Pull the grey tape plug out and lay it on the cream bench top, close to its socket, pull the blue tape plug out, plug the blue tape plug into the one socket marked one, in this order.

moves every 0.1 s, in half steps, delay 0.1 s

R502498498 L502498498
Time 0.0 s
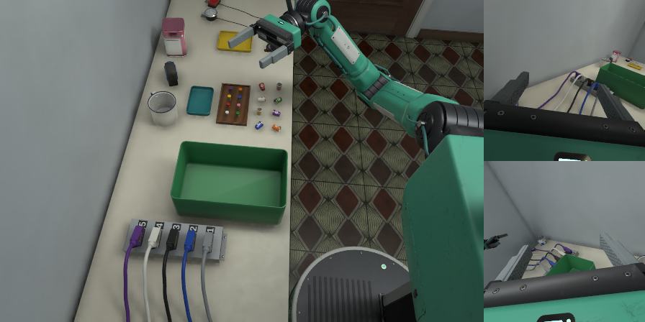C559 R502653418422507438441521578110e609716449 L476679230440508579580503560110e521599237

hold
R499500494500498500500
R494502487500496500500
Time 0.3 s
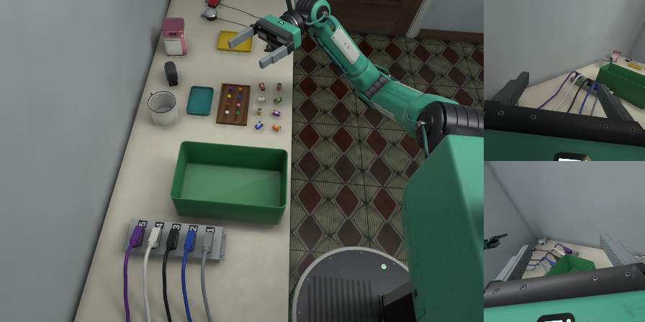C559 R502653418422507438440521578110e609716449 L476679230440508579580503560110e521598238

R489504478500496500500e482502497
R484508471500494498500e473504494
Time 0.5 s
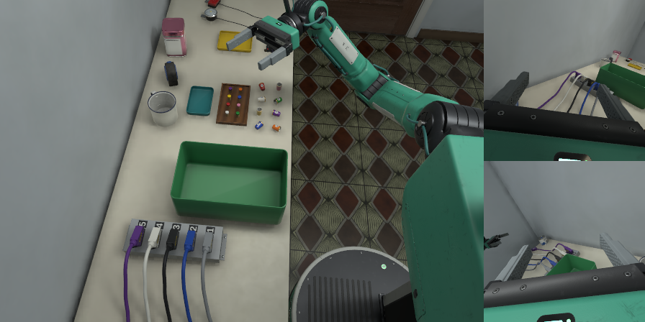C559 R501654416423507437439521577110e608716449 L476679230439508579580503560110e521598238

R479510463500490498500
R474512454500488498500
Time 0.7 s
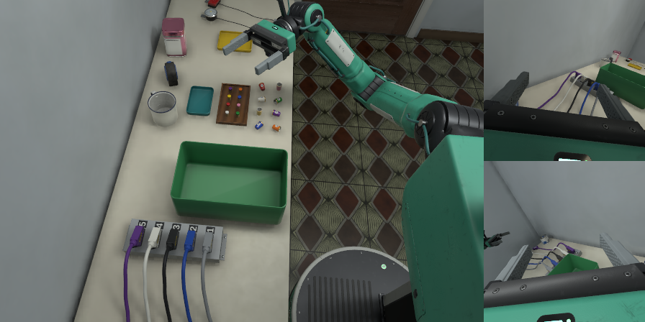C559 R499655413425508435437521575110e606717448 L476679230439508579580503561110e521598238

R471514445501486496500e458500494
R469516437501484496500e449500491
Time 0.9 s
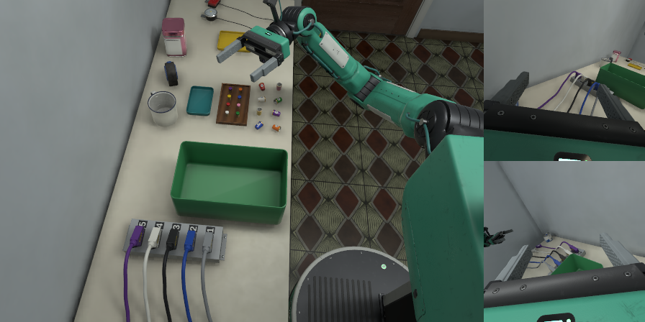C559 R495657408428509431434522572110e602717448 L476679230439508579580503561110e521598238

R468516427503482496500e445498490
R467516417505480497500e441494490
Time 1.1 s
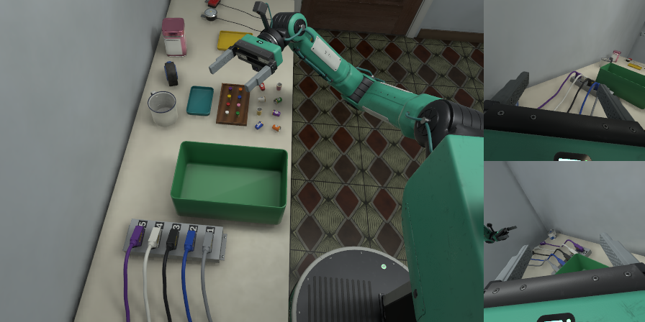C559 R491659401433510427430523567110e597717447 L476679230439508579580503561110e521598238

R469516409507478497500e435490489
R469518403508476497500e433486486
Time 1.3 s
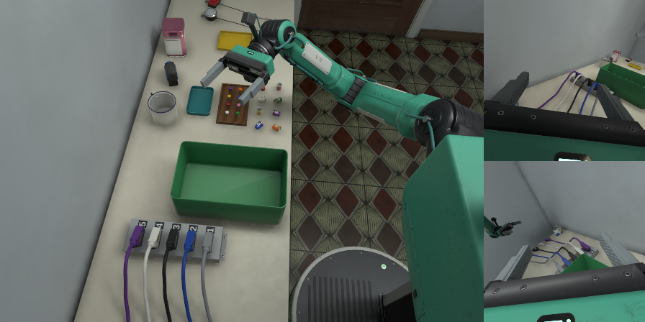C559 R489660394437512423426523564110e591716446 L476679230439508579580503561110e521598238

R473520395511476495500e429480486
R475522389513476496500e427476486
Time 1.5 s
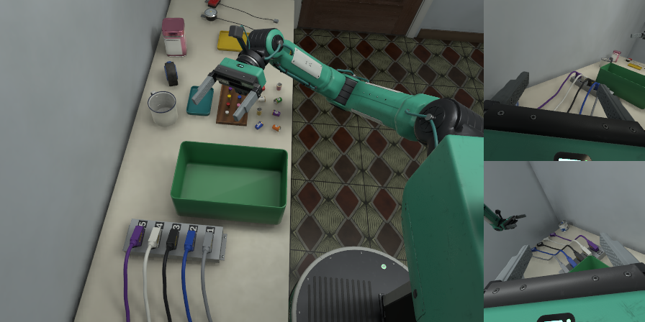C559 R484663381447516417420522556110e584715444 L476679230439508579580503561110e521598238

R480526386515474496500e426472483 L502500498
R486526385517474496500e426464483
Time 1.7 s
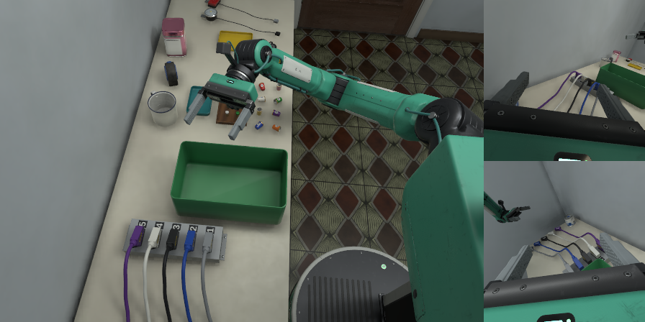C559 R481666369455521413415521549110e576712443 L476679230439508579580503561110e521598238

R492530388521474497500e428458484
R497534391523474497500e428452482
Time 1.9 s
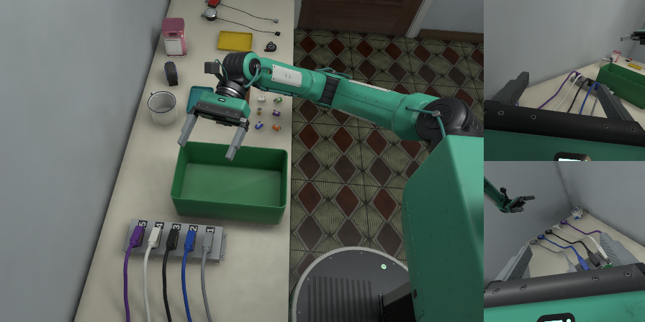C559 R479669356464527411411519542110e568708441 L476679230439508579580503561110e521598238

R503538397525476497500e434448482
R505542406528478500500e436444481
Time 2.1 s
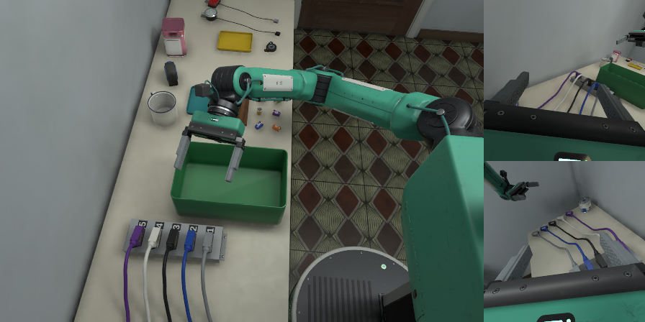C559 R479673345473535410408517534110e560703439 L476679230439508579580503561110e521598238

R508548418530478500500e438438481
R508550430530480500500e444434482
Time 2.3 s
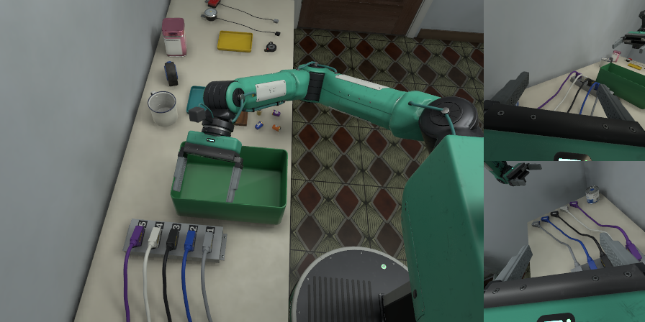C559 R479678335481545413405514528110e553697437 L476679230439508579580503561110e521598238

R508552443530482500500e450436481
R508552457532484501500e452430479
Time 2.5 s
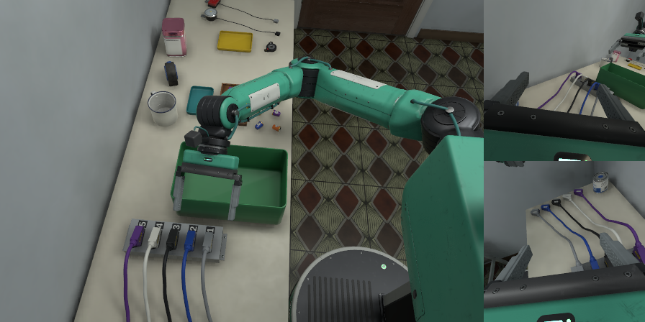C559 R480684328487554417403511522110e547690435 L476679230439508579580503561110e521598238

R507552469532486501500e458432480
R503550482532490501500e464434481
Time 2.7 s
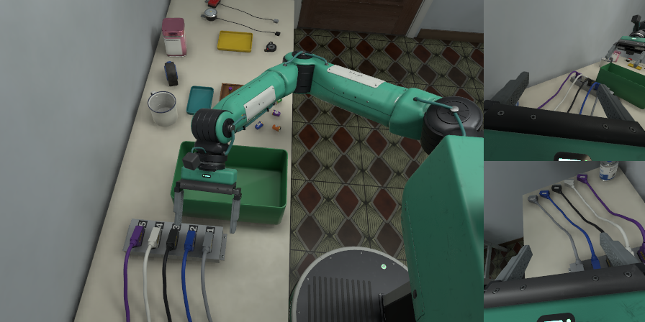C559 R480690323492564424402509518110e542683434 L476680230439508579580503561110e521598238

R501548494530490502500e470438482
R499544504530492502500e476440484
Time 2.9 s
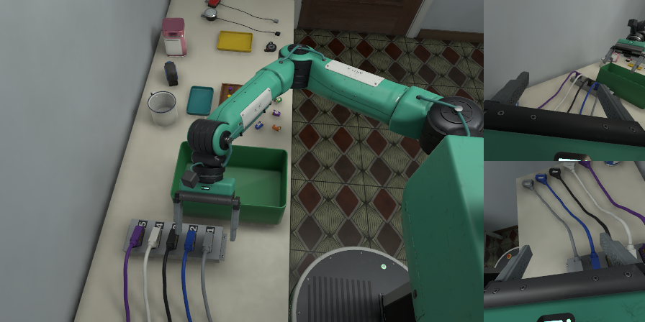C559 R480696321495572431401507515110e539675432 L476680230439508579580503561110e521598238

R496540512528494502500e480442485
R496534516526496504500e482448483
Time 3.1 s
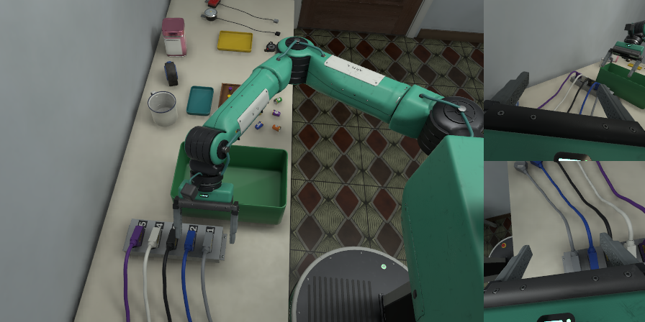C559 R480701322496579439401505512110e536669430 L476680230439508579580503561110e521598238

R495528520522496503500e488454488
R495524521520498503500e490460488
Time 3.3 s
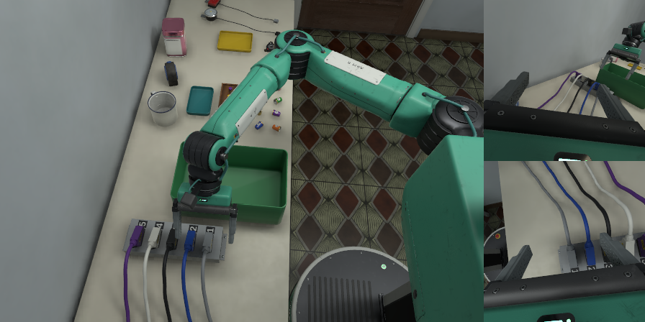C559 R479705324496584447401502511110e535663429 L476679230439508579580503561110e521598238

R495518520516498502500e493468491
R496512516512498502500e493474491 Le496500497
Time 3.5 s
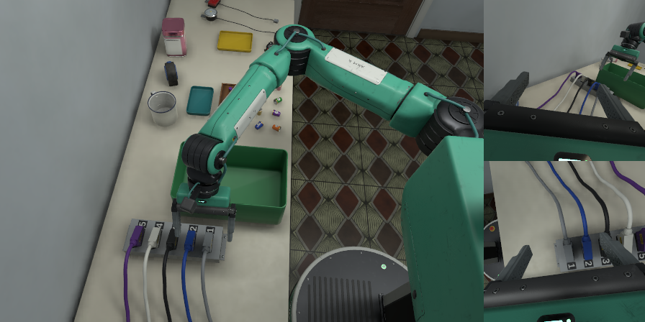C559 R478707326496588452401501510110e534658428 L476679230439508579580503561110e521598238

R498510514510500499500e495484493
R499504508506500501500e495490493 Le500504502
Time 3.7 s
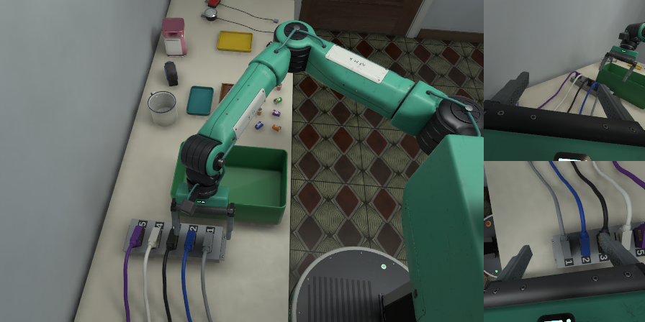C559 R478709328496590456400500510110e533655427 L476680230440508579580503560110e521598237

hold
R502500502502500500500
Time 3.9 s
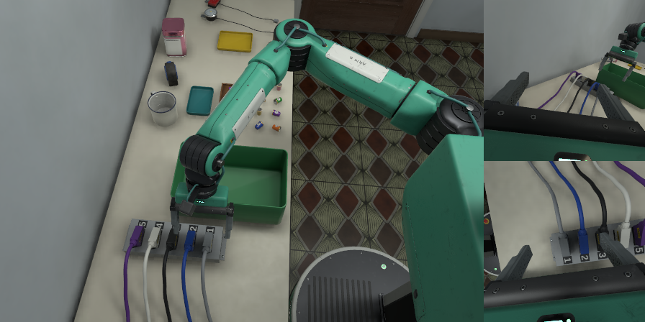C559 R477710328496590458400500510110e533653427 L476680230440508579580503560110e521598237

hold
hold
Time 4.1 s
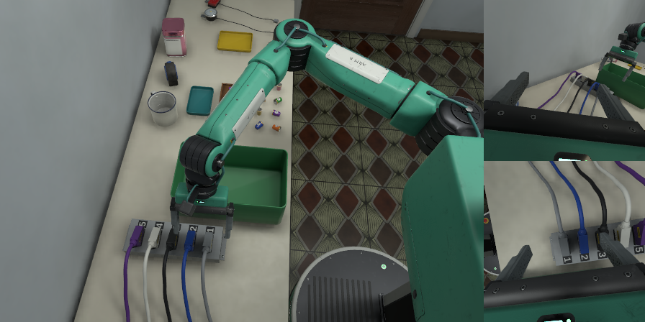C559 R477709328496591458400500510110e533653427 L476679230439508579580503561110e521598237

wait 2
R504498501
hold
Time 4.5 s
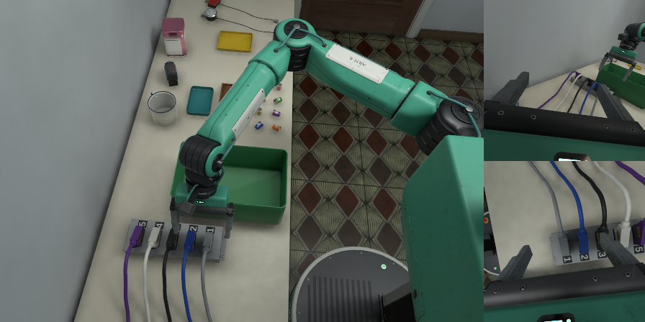C559 R477709328496591458400500510110e533653427 L476680230440508579580503560110e521598237

R504496501
hold
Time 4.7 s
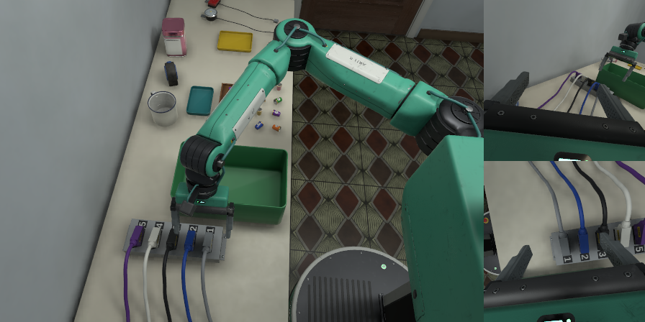C559 R478709328496591458400500510110e533653427 L476679230440508579580503560110e521598237

hold
hold
R504510501502500500460
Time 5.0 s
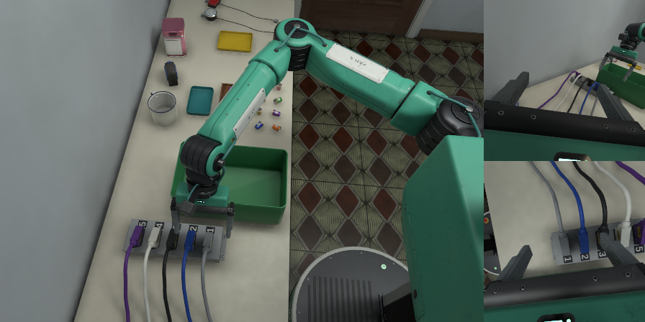C559 R478709328496591458400500510110e533653427 L476680230440508579580503560110e521598237

R506522503504500499460
R506528503506500499460
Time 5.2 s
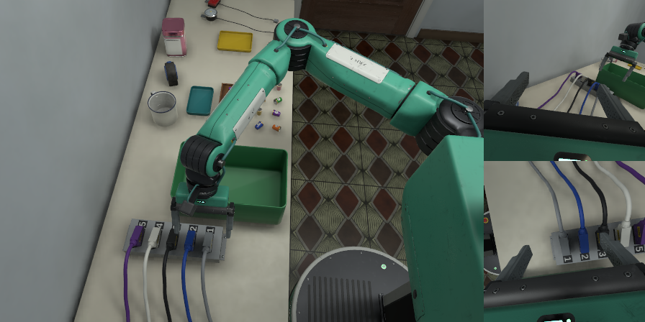C559 R478710328496591459400500510104e533653427 L476679230440508579580503560110e521598237

R506528503508500501460
R508528503508500501471
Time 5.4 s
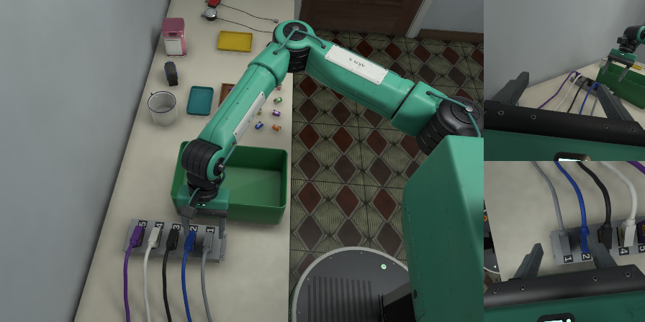C559 R478713329497592461400500510064e532654426 L476680230439508579580503561110e521598237

R508526503506500499500
R506526503506500499500
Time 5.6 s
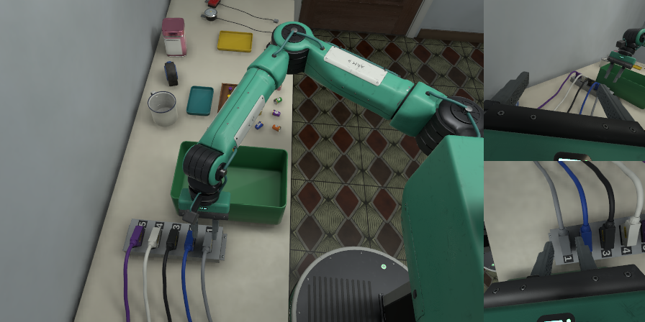C559 R479716329496593464400500510035e532655426 L476680230439508579580503561110e521598237

R506528503506500499500
R506528503506500499500
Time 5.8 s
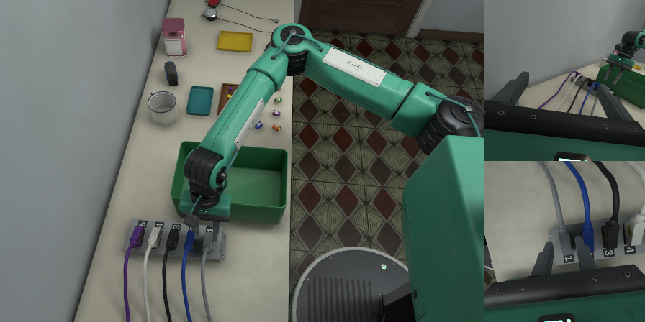C559 R479719329497594466400500510035e531656425 L476679230439508579580503561110e521598237

R504528503504500501500
R504536501
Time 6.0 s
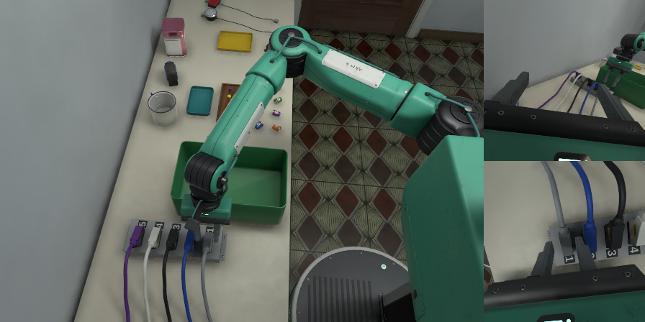C559 R480723330497595468400501510035e531657424 L476680230439508579580503561110e521598237

R504544501502500500500
R502544500
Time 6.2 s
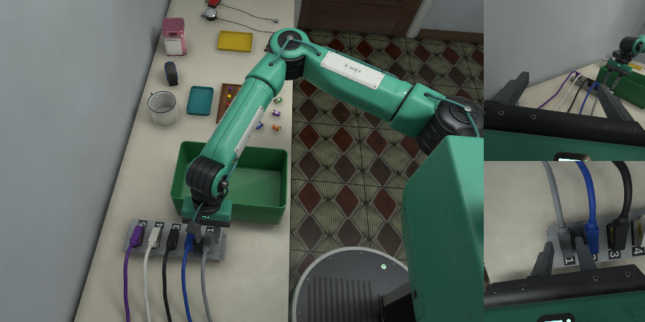C559 R480727330497595468400500510035e531658424 L476679230440508579580503560110e521598237

R500536500
R502520500
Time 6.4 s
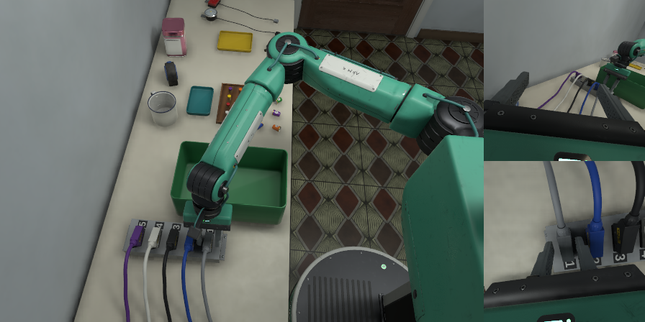C559 R480732330497595469400500510035e530661423 L476680230439508579580503561110e521598237

hold
hold
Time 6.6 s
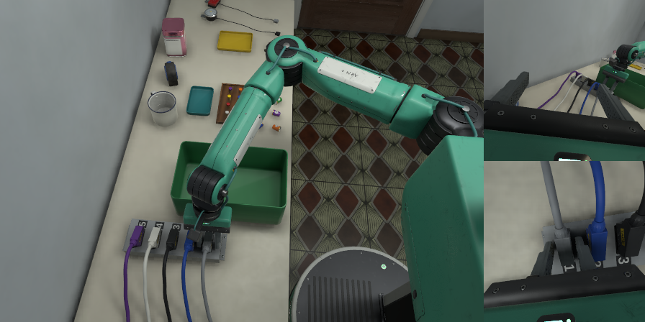C559 R480735330497595469400500510035e530662423 L476680230440508579580503561110e521598237

hold
R502498500500500500465
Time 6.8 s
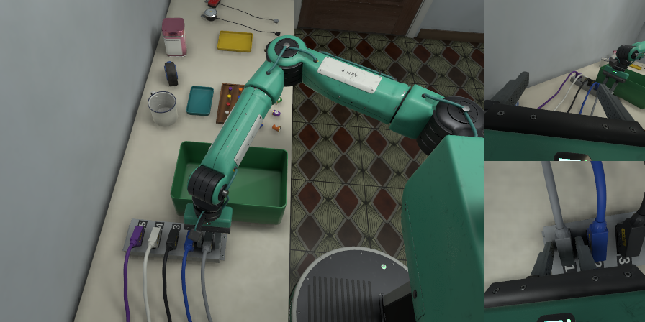C559 R480735330497595469400500510035e530662423 L476679230440508579580503560110e521598237

hold
hold
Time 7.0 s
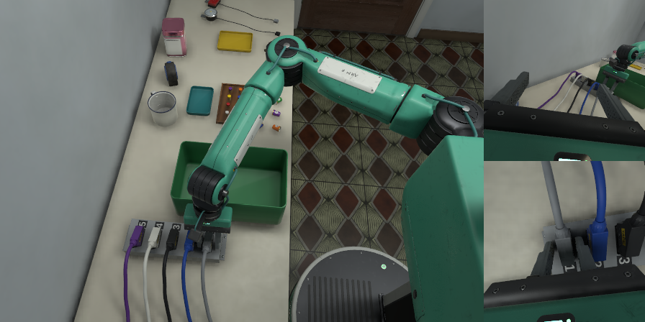C559 R480735330497595469400500510025e530662423 L476680230440508579580503560110e521598237

hold
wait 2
R504486501
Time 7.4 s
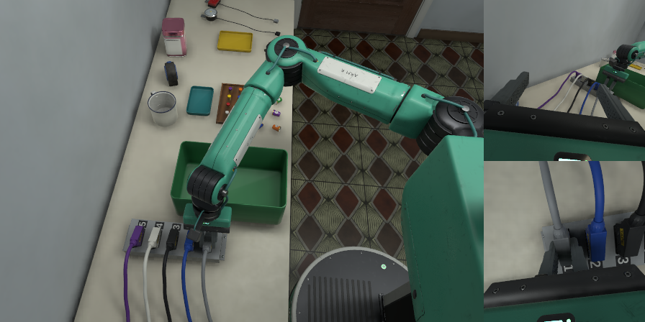C559 R479735330497595469400500510019e530662423 L476680230440508579580503560110e521598237

R504474501e498486498
R504462501e498476500
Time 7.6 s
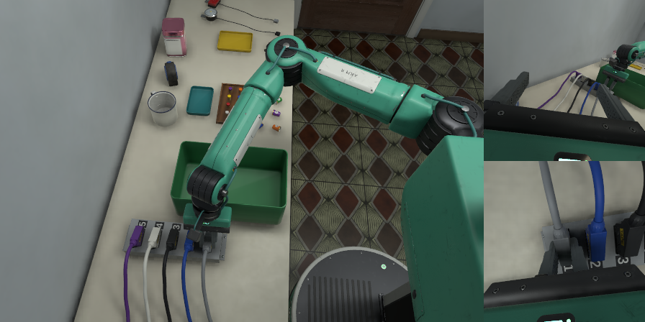C559 R479735330497595469400500510019e530662423 L475680230439508579580502561110e521598237

R504450501
R508448501499502504500
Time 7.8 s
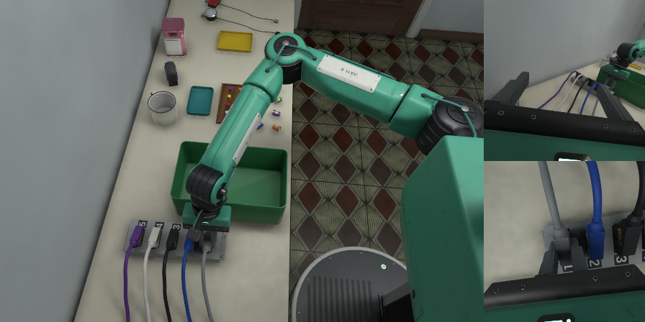C559 R479731330497595469400500510019e530660423 L475680230440508579580502560110e521598237

R510466501501504506500
R516486498504506513500
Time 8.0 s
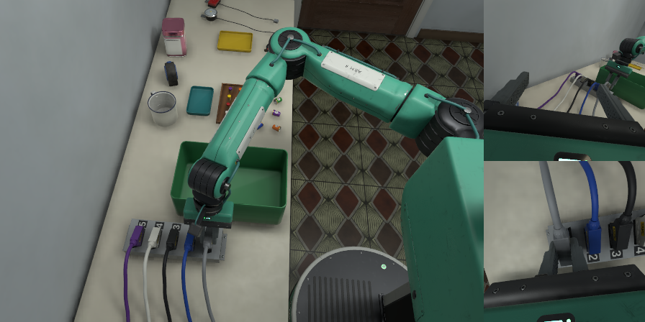C559 R481726330495595470401498511019e531657424 L476679230439508579580503560110e522598238

R529496498505510521500
R541498498506514527500
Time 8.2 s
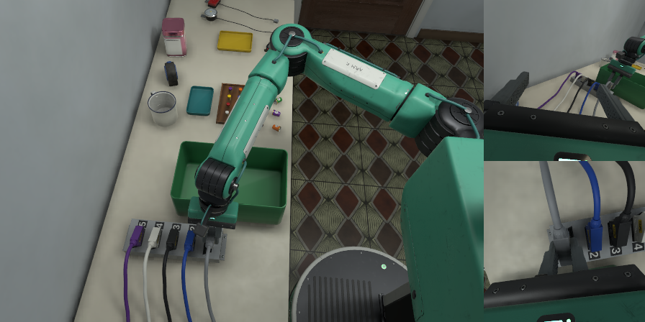C559 R482725329489595472401493513019e531655424 L475680230440508579580503560110e522599238

R547498497508514531500
R547500495510514532500
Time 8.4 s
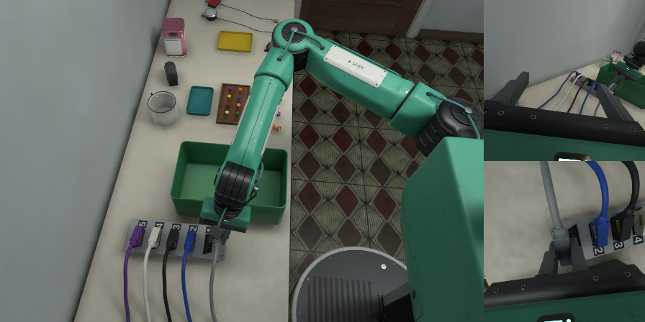C559 R487725329477594475403482518019e533653426 L476679230440508579580503560110e522599238

R545502494510516532500
R541508496508516531500
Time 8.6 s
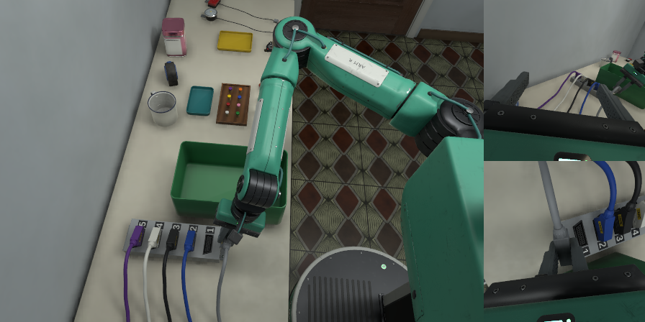C559 R492725328465592481408469522019e533652426 L476679230439508579580503561110e522599238

R539516497508516531500
R533528499507516533500
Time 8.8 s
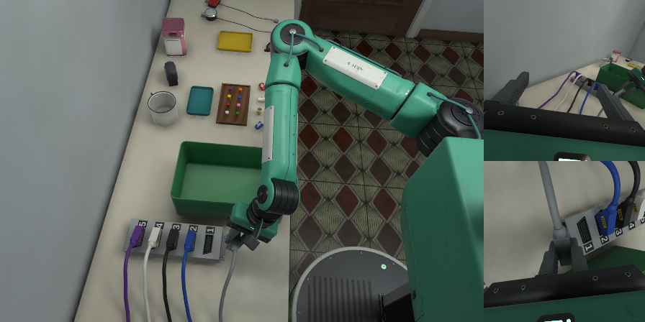C559 R496727328453587486413458527019e532653425 L476680230440508579580503560110e522599238

R524540499508516531500
R518544501506512527500
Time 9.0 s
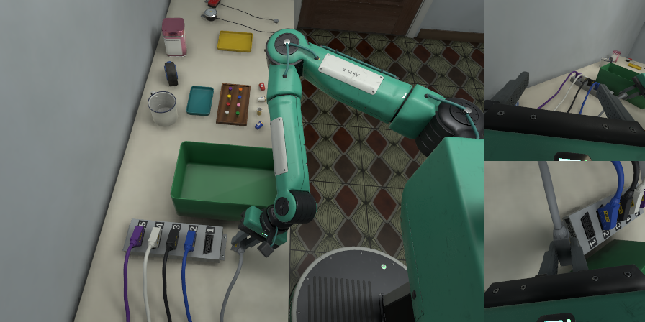C559 R499730328442581492421447530019e529657422 L476679230440508579580503560110e522599238

R512542500505510521500e482544467
R508536501504506513500e490534474
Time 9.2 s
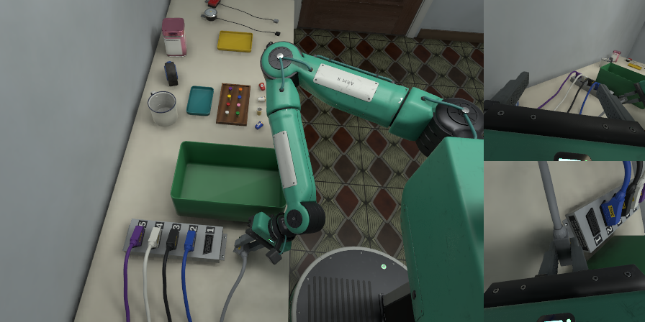C559 R500734328436577495426441532019e527663418 L476680230440508579580503560110e522599238

R506528501501502506500e496522485
R504516501e501514496
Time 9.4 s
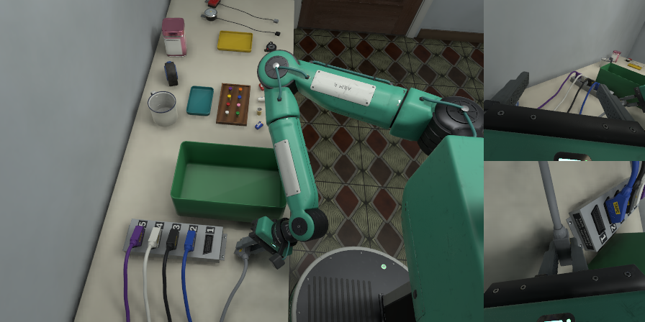C559 R501739328432573498430436533019e526667415 L476680230440508579580503560110e521598238

R502504500500500500500e500504500
hold
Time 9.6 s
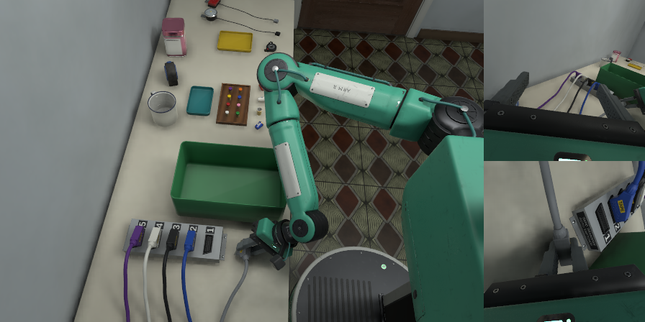C559 R502741328432573498431436533019e526668415 L476680230440508579580503560110e521598237

hold
R504494501500500500516
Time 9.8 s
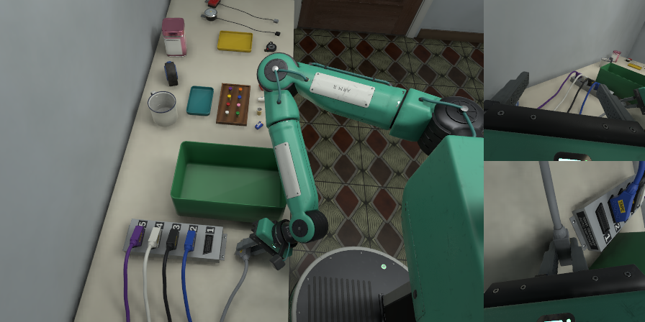C559 R502741328432573498431436533019e526668414 L476680230439508579580503561110e521598237

R506488499
R515490494
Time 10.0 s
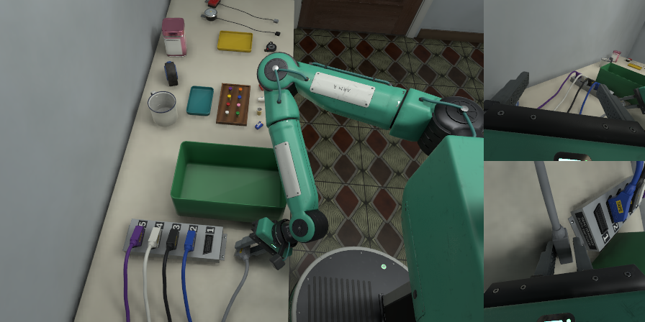C559 R501740328431573498431436533034e526668415 L476680230439508579580503561110e521598237

R521492491
R528494488
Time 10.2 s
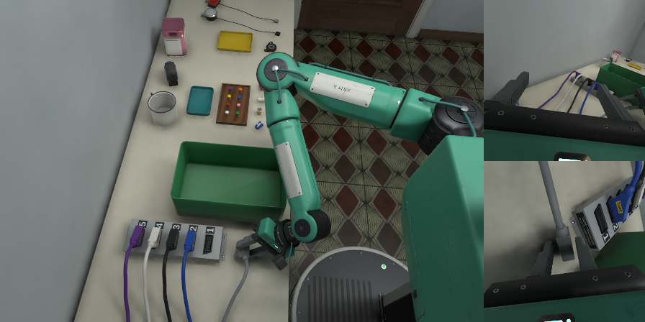C559 R503739327432573498431436533035e525668414 L476680230440508579580503560110e521598237

R532492486
R526480490499498494500
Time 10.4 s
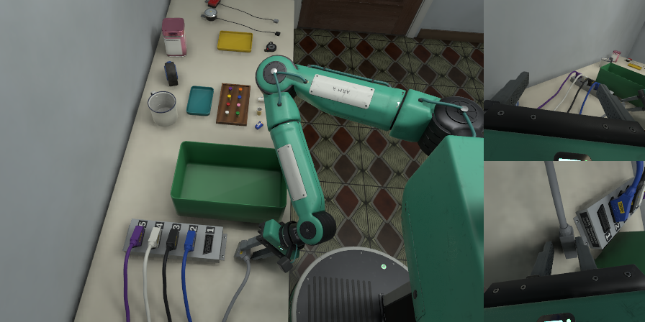C559 R505739326432573498431436533035e525668413 L476680230439508579580503561110e521598237

R517464494496494485500
R504448499495490479500e513442534
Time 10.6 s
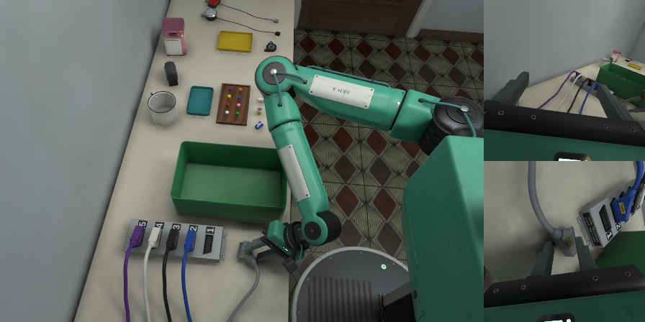C559 R509736325434575497428439533035e524668412 L476680230440508579580503560110e521598237

R493438503494486473500
R479440505492484469500
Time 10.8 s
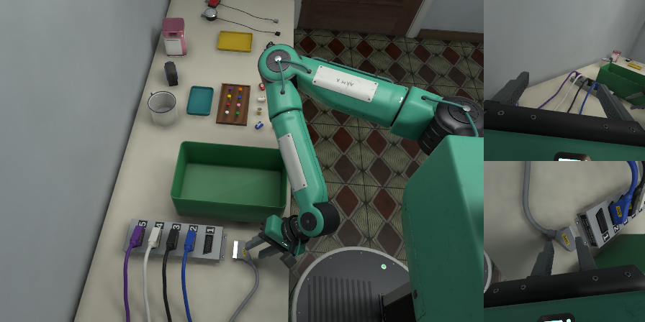C559 R508730325441581492422446531035e525662415 L476679230440508579580503560110e521598237

R461450506492484469500
R436466509492486471500
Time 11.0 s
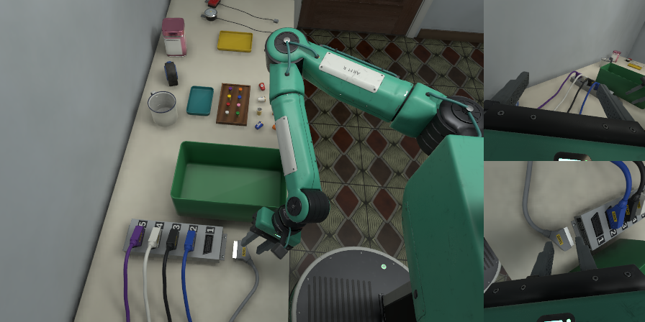C559 R505724325452587487414457527035e529655421 L476680230440508579580503560110e521598237

R417478512490486470500
R409484515490486470500
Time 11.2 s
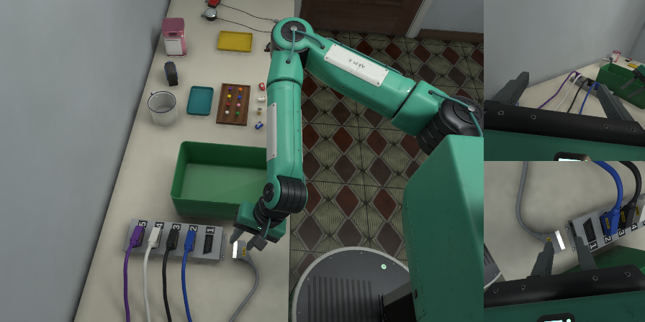C559 R497721326463591482409467524035e531651425 L476679230439508579580503561110e521598237

R411486516492486471500
R411488514492484471500
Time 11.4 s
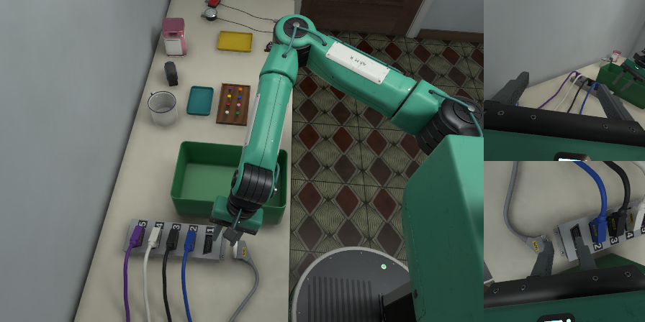C559 R490719327471593478405476521035e533650426 L476680230439508579580503561110e521598237

R415490512492484473500
R432514510493488479500
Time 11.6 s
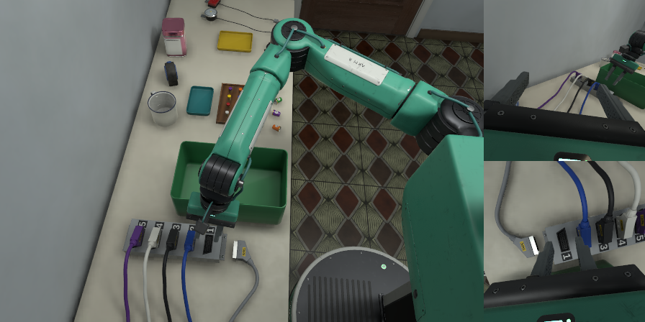C559 R477718329486595472402490515035e531651424 L476679230439508579580503561110e521598237

R452544507496492485500
R475556505499496492500
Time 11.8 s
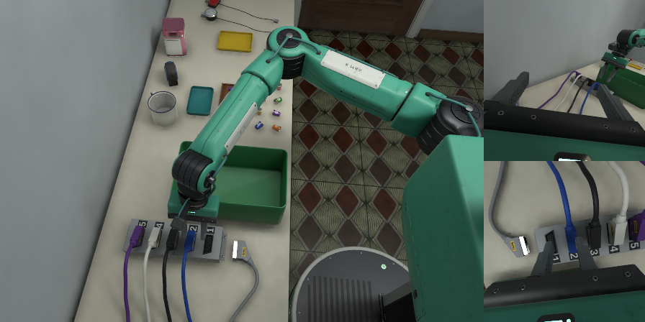C559 R470721330495595469401498511035e529654421 L476680230439508579580503561110e521598237

R494556501
R504550501
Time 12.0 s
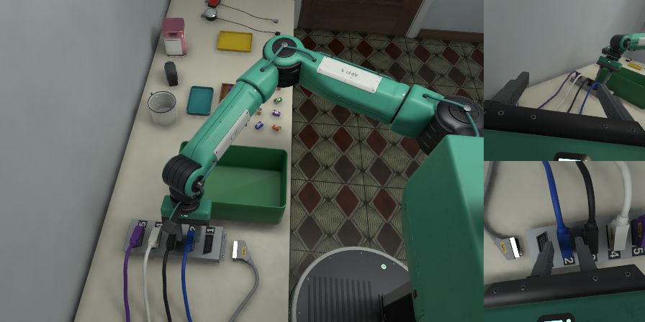C559 R468727331498595469400501510035e527659419 L475680230439508579580503561110e521598237

R504540501
R502522500
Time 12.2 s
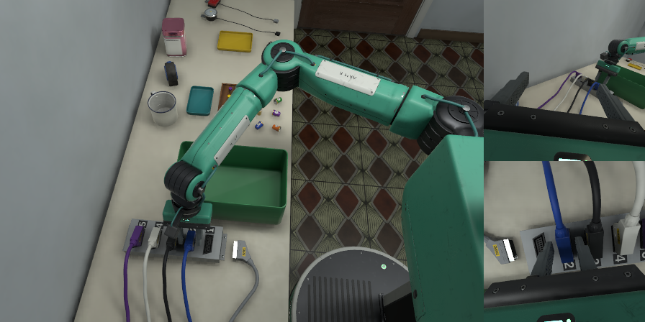C559 R468733331498595469400501510035e527662418 L476679230439508579580503561110e521598237

hold
hold
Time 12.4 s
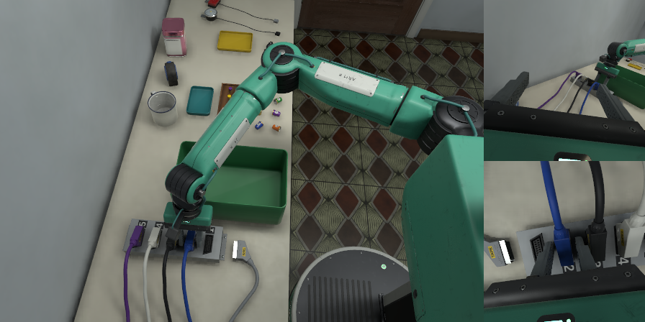C559 R468735331497595469400500510035e527663418 L476680230439508579580503561110e521598237

hold
R502498502500500500465
hold
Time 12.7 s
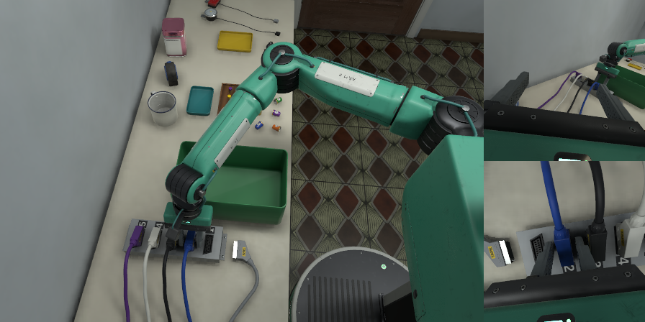C559 R468735331497595470400500510035e527663418 L476679230439508579580503561110e521598237

hold
hold
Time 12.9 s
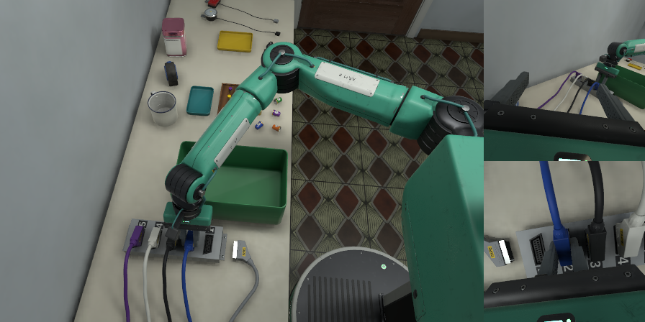C559 R468735331497595469400500510019e527663418 L476680230440508579580503560110e521598237

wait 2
R502486500
R502474500
R502460500
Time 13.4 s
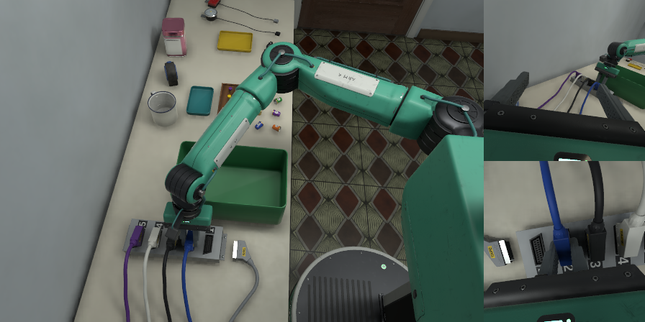C559 R468735331498595470400501510019e527663418 L475680230440508579580502561110e521598237

R506448501e500472502
R516448500
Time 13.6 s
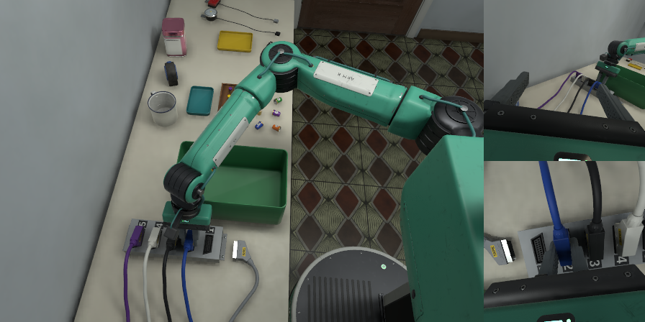C559 R468731331498595470400501510019e527662418 L475680230440508579580502560110e521598237

R531476498
R543494496
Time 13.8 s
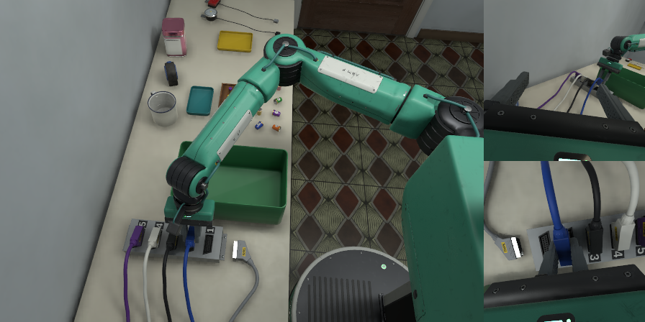C559 R470726331497595470400500510019e528658419 L476679230439508579580503561110e521598237

R553506495
R543518498
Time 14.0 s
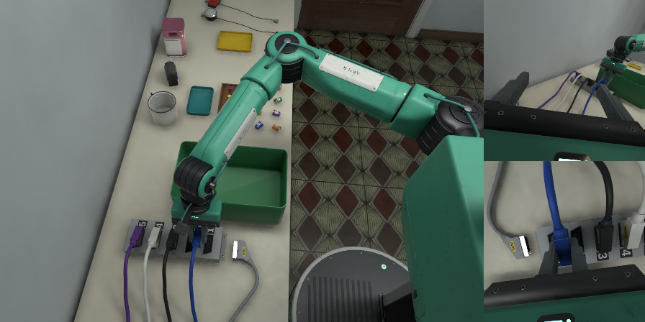C559 R475726330497595470400500510019e529658421 L476680230440508579580503560110e521598237

R524524499
R510518499
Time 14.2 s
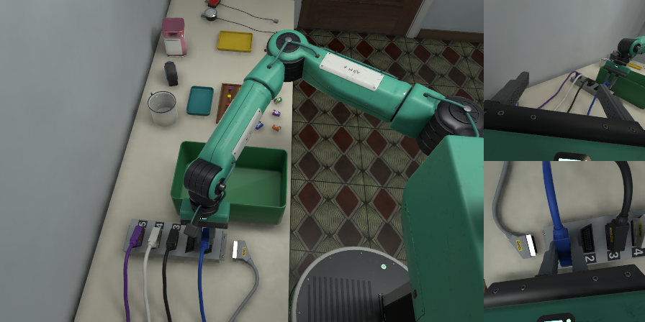C559 R479728330497595470400500510019e530658423 L476679230440508579580503560110e521598237

hold
hold
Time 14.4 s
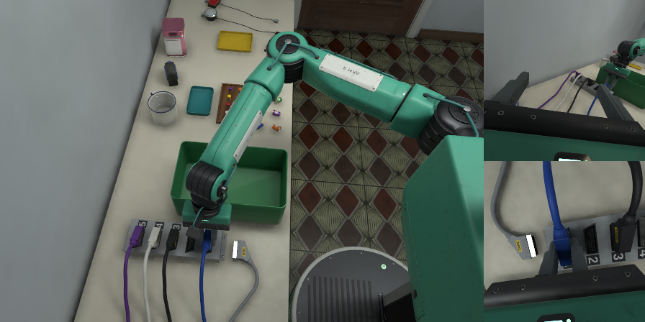C559 R479730330497595470400501510019e530660423 L476680230439508579580503561110e521598237

hold
R502504498
R502510498
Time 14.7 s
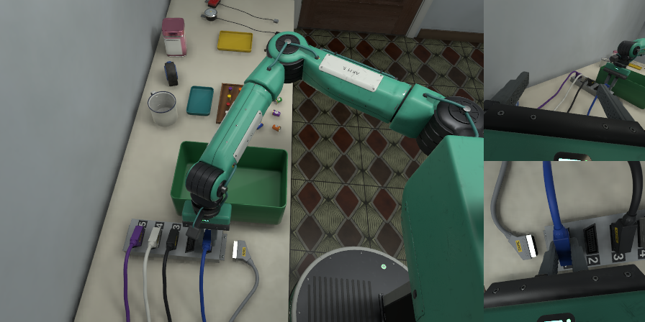C559 R479730330497595470400500510019e530660423 L476680230440508579580503560110e521598237

R502514500
R500514500
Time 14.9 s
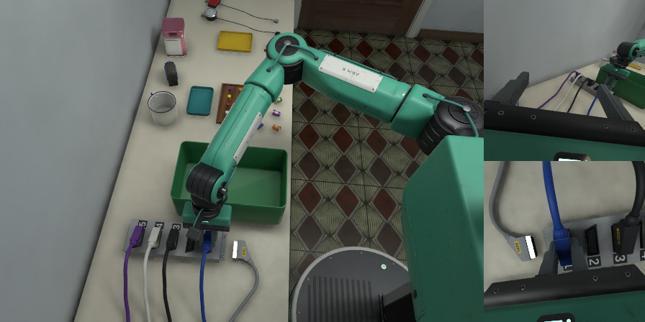C559 R479732329497595470400501510019e530660423 L476680230439508579580503561110e521598237

R502508500
R502504500500500502500
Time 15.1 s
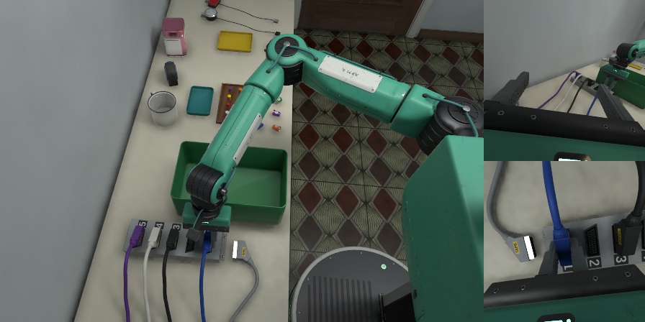C559 R479733330498595470400501510019e530661422 L476679230440508579580503560110e521598237

hold
hold
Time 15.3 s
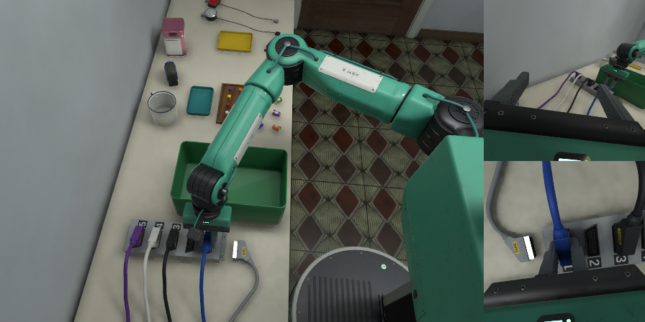C559 R479733330497595469400500510019e530661423 L476679230440508579580503560110e521598238

R502512500
R502520500
R502526500
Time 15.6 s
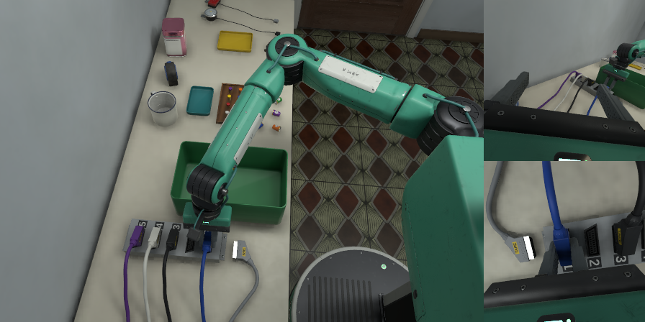C559 R479733330497595469400500510019e530661423 L476679230440508579580503560110e521598237

R502530500
R502532500
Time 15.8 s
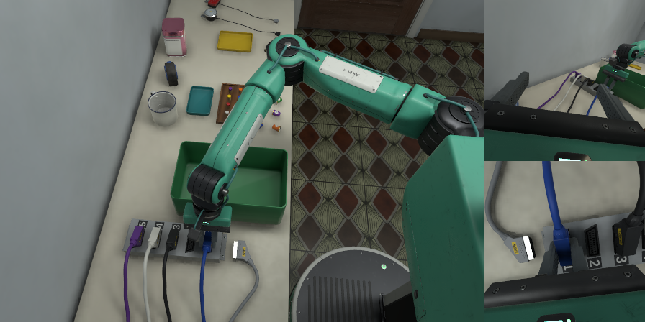C559 R479733330496595469400499510019e530662423 L476679230440508579580503560110e521598237

R502532500500500498500
hold
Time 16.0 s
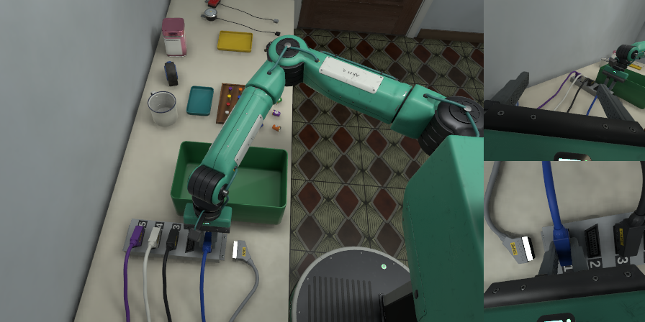C559 R479735330496595469400499510019e530662423 L476679230439508579580503560110e521599237

hold
R502516500
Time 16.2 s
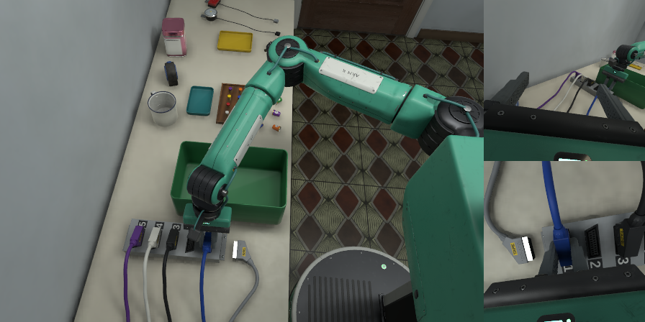C559 R479735330497595469400500510019e530663423 L476679230439508579580503560110e521599237

R502508500
R502500500
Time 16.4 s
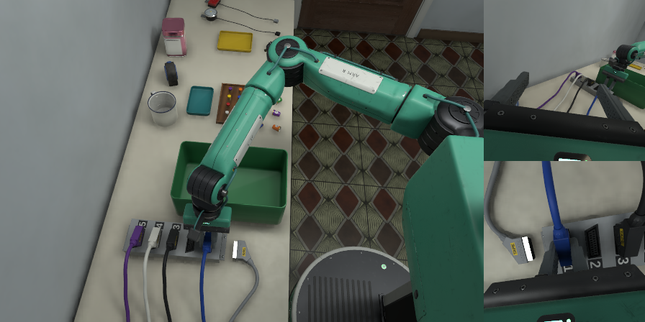C559 R479735330497595469400500510019e530663423 L476680230439508579580503561110e521599237

R502494500
hold
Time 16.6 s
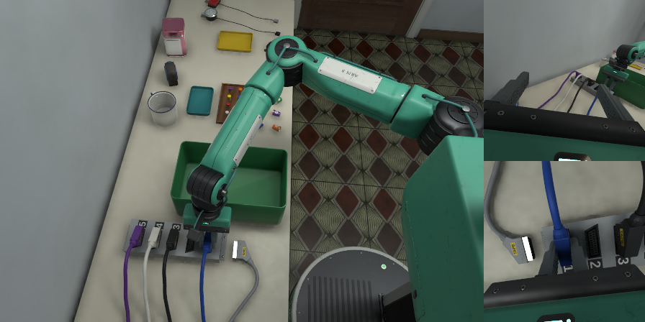C559 R479735330497595469400500510019e530663423 L475680230440508579580503561110e521599237

R502492500
hold
hold
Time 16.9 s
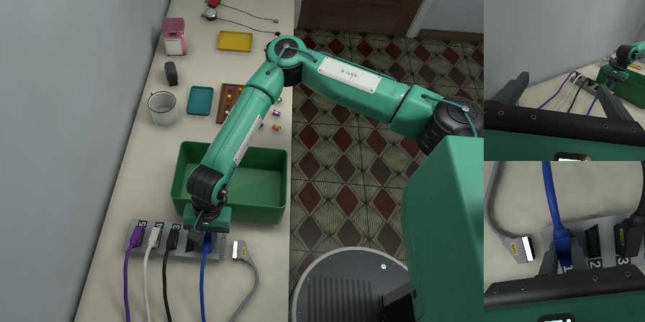C559 R479735330497595469400500510019e530662423 L475679230439508579580503561110e521598238

R502496500502500500516
hold
hold
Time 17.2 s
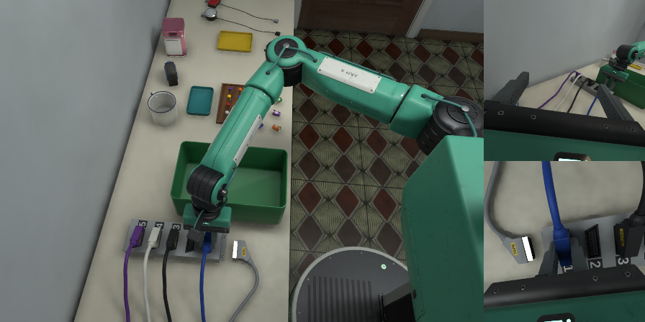C559 R479735329497595469400500510023e530662423 L476679230440508579580503560110e521598238

R502498500
R502490500
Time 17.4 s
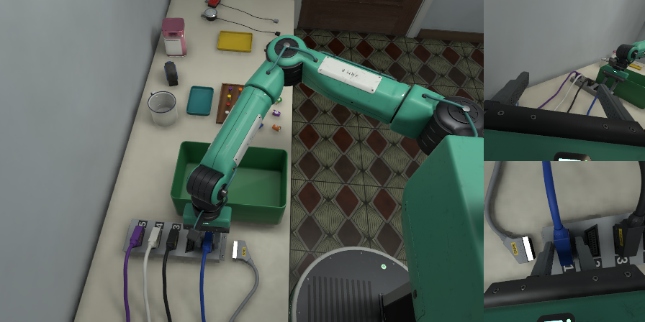C559 R479734329497595469400500510035e530662423 L476679230440508579580503560110e521598238

R504474501e498484498
R504452503e501474504
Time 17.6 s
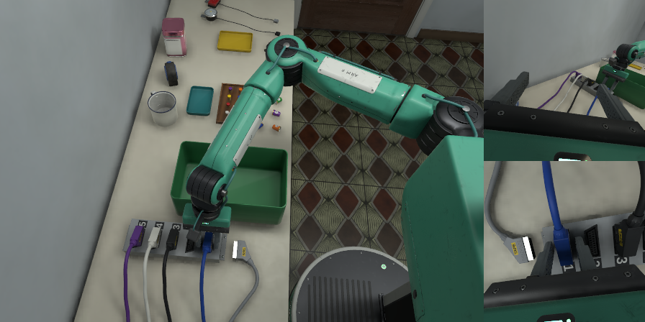C559 R479733329497595469400500510035e530662422 L476680230440508579580503560110e521598237

R502432502496500501500e505472509
R503414505490500501500e512472516
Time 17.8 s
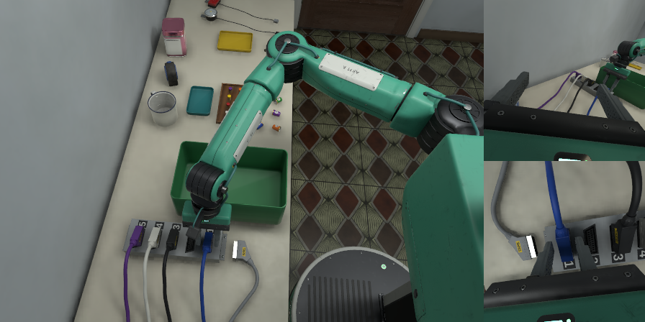C559 R479728330497595469400500510035e530658423 L476679230440508579580503560110e521598237

R503404508486500502500
R505420509486500502500
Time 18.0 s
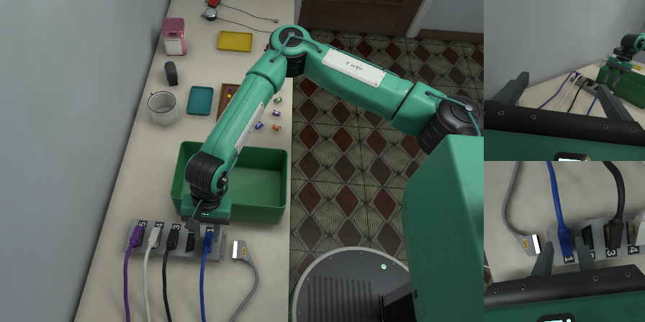C559 R479719330497594466400500510035e532655425 L476679230440508579580503560110e521598237

R501438506488500500500
R502468502
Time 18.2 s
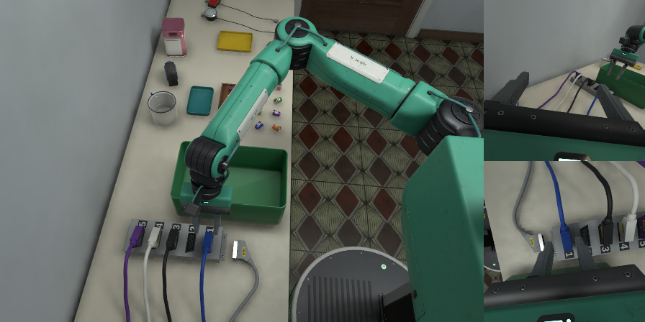C559 R480710331496592461401499510035e534653428 L476679230440508579580503560110e521598238

R502488500498500500500
hold
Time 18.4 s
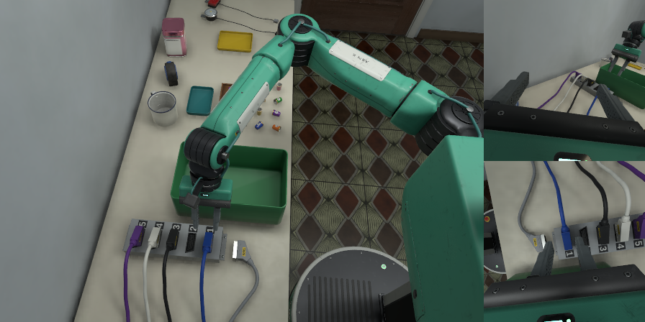C559 R480706331496591458401500510035e535652429 L476679230440508579580503560110e521598238

hold
hold
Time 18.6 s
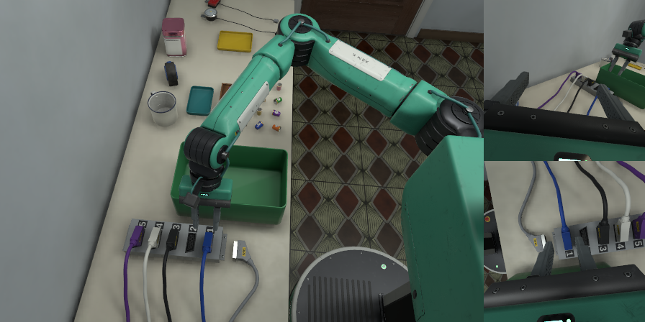C559 R480706331496591458401500510035e535652430 L476680230440508579580503560110e521598238

hold
hold
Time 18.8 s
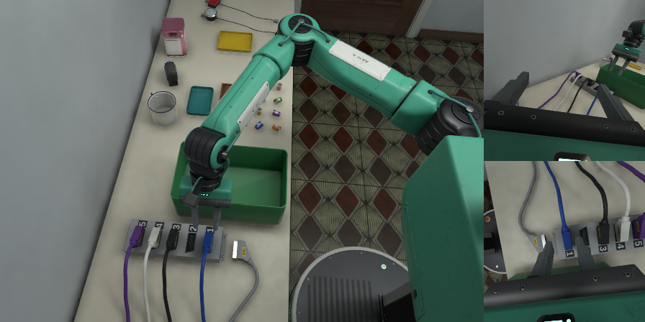C559 R480706331496591458401500510035e535652430 L476679230440508579580503560110e521598238

hold
hold
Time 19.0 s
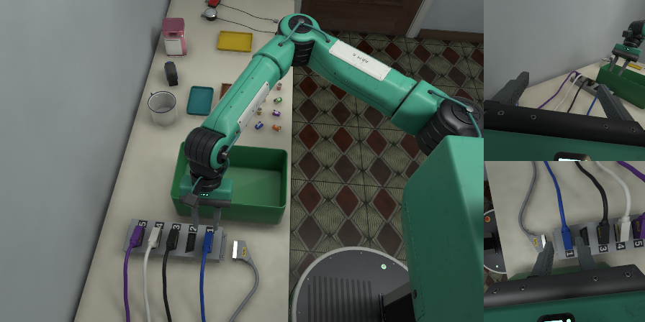C559 R480706331496591458400500510035e535652430 L476679230440508579580503560110e521598238

hold
hold
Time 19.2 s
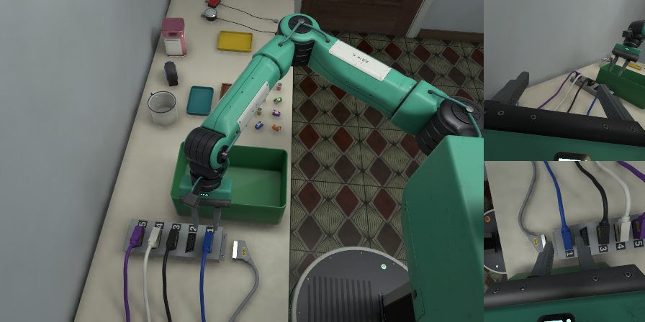C559 R480706331496591458400500510035e535652430 L476679230440508579580503560110e521598238

done
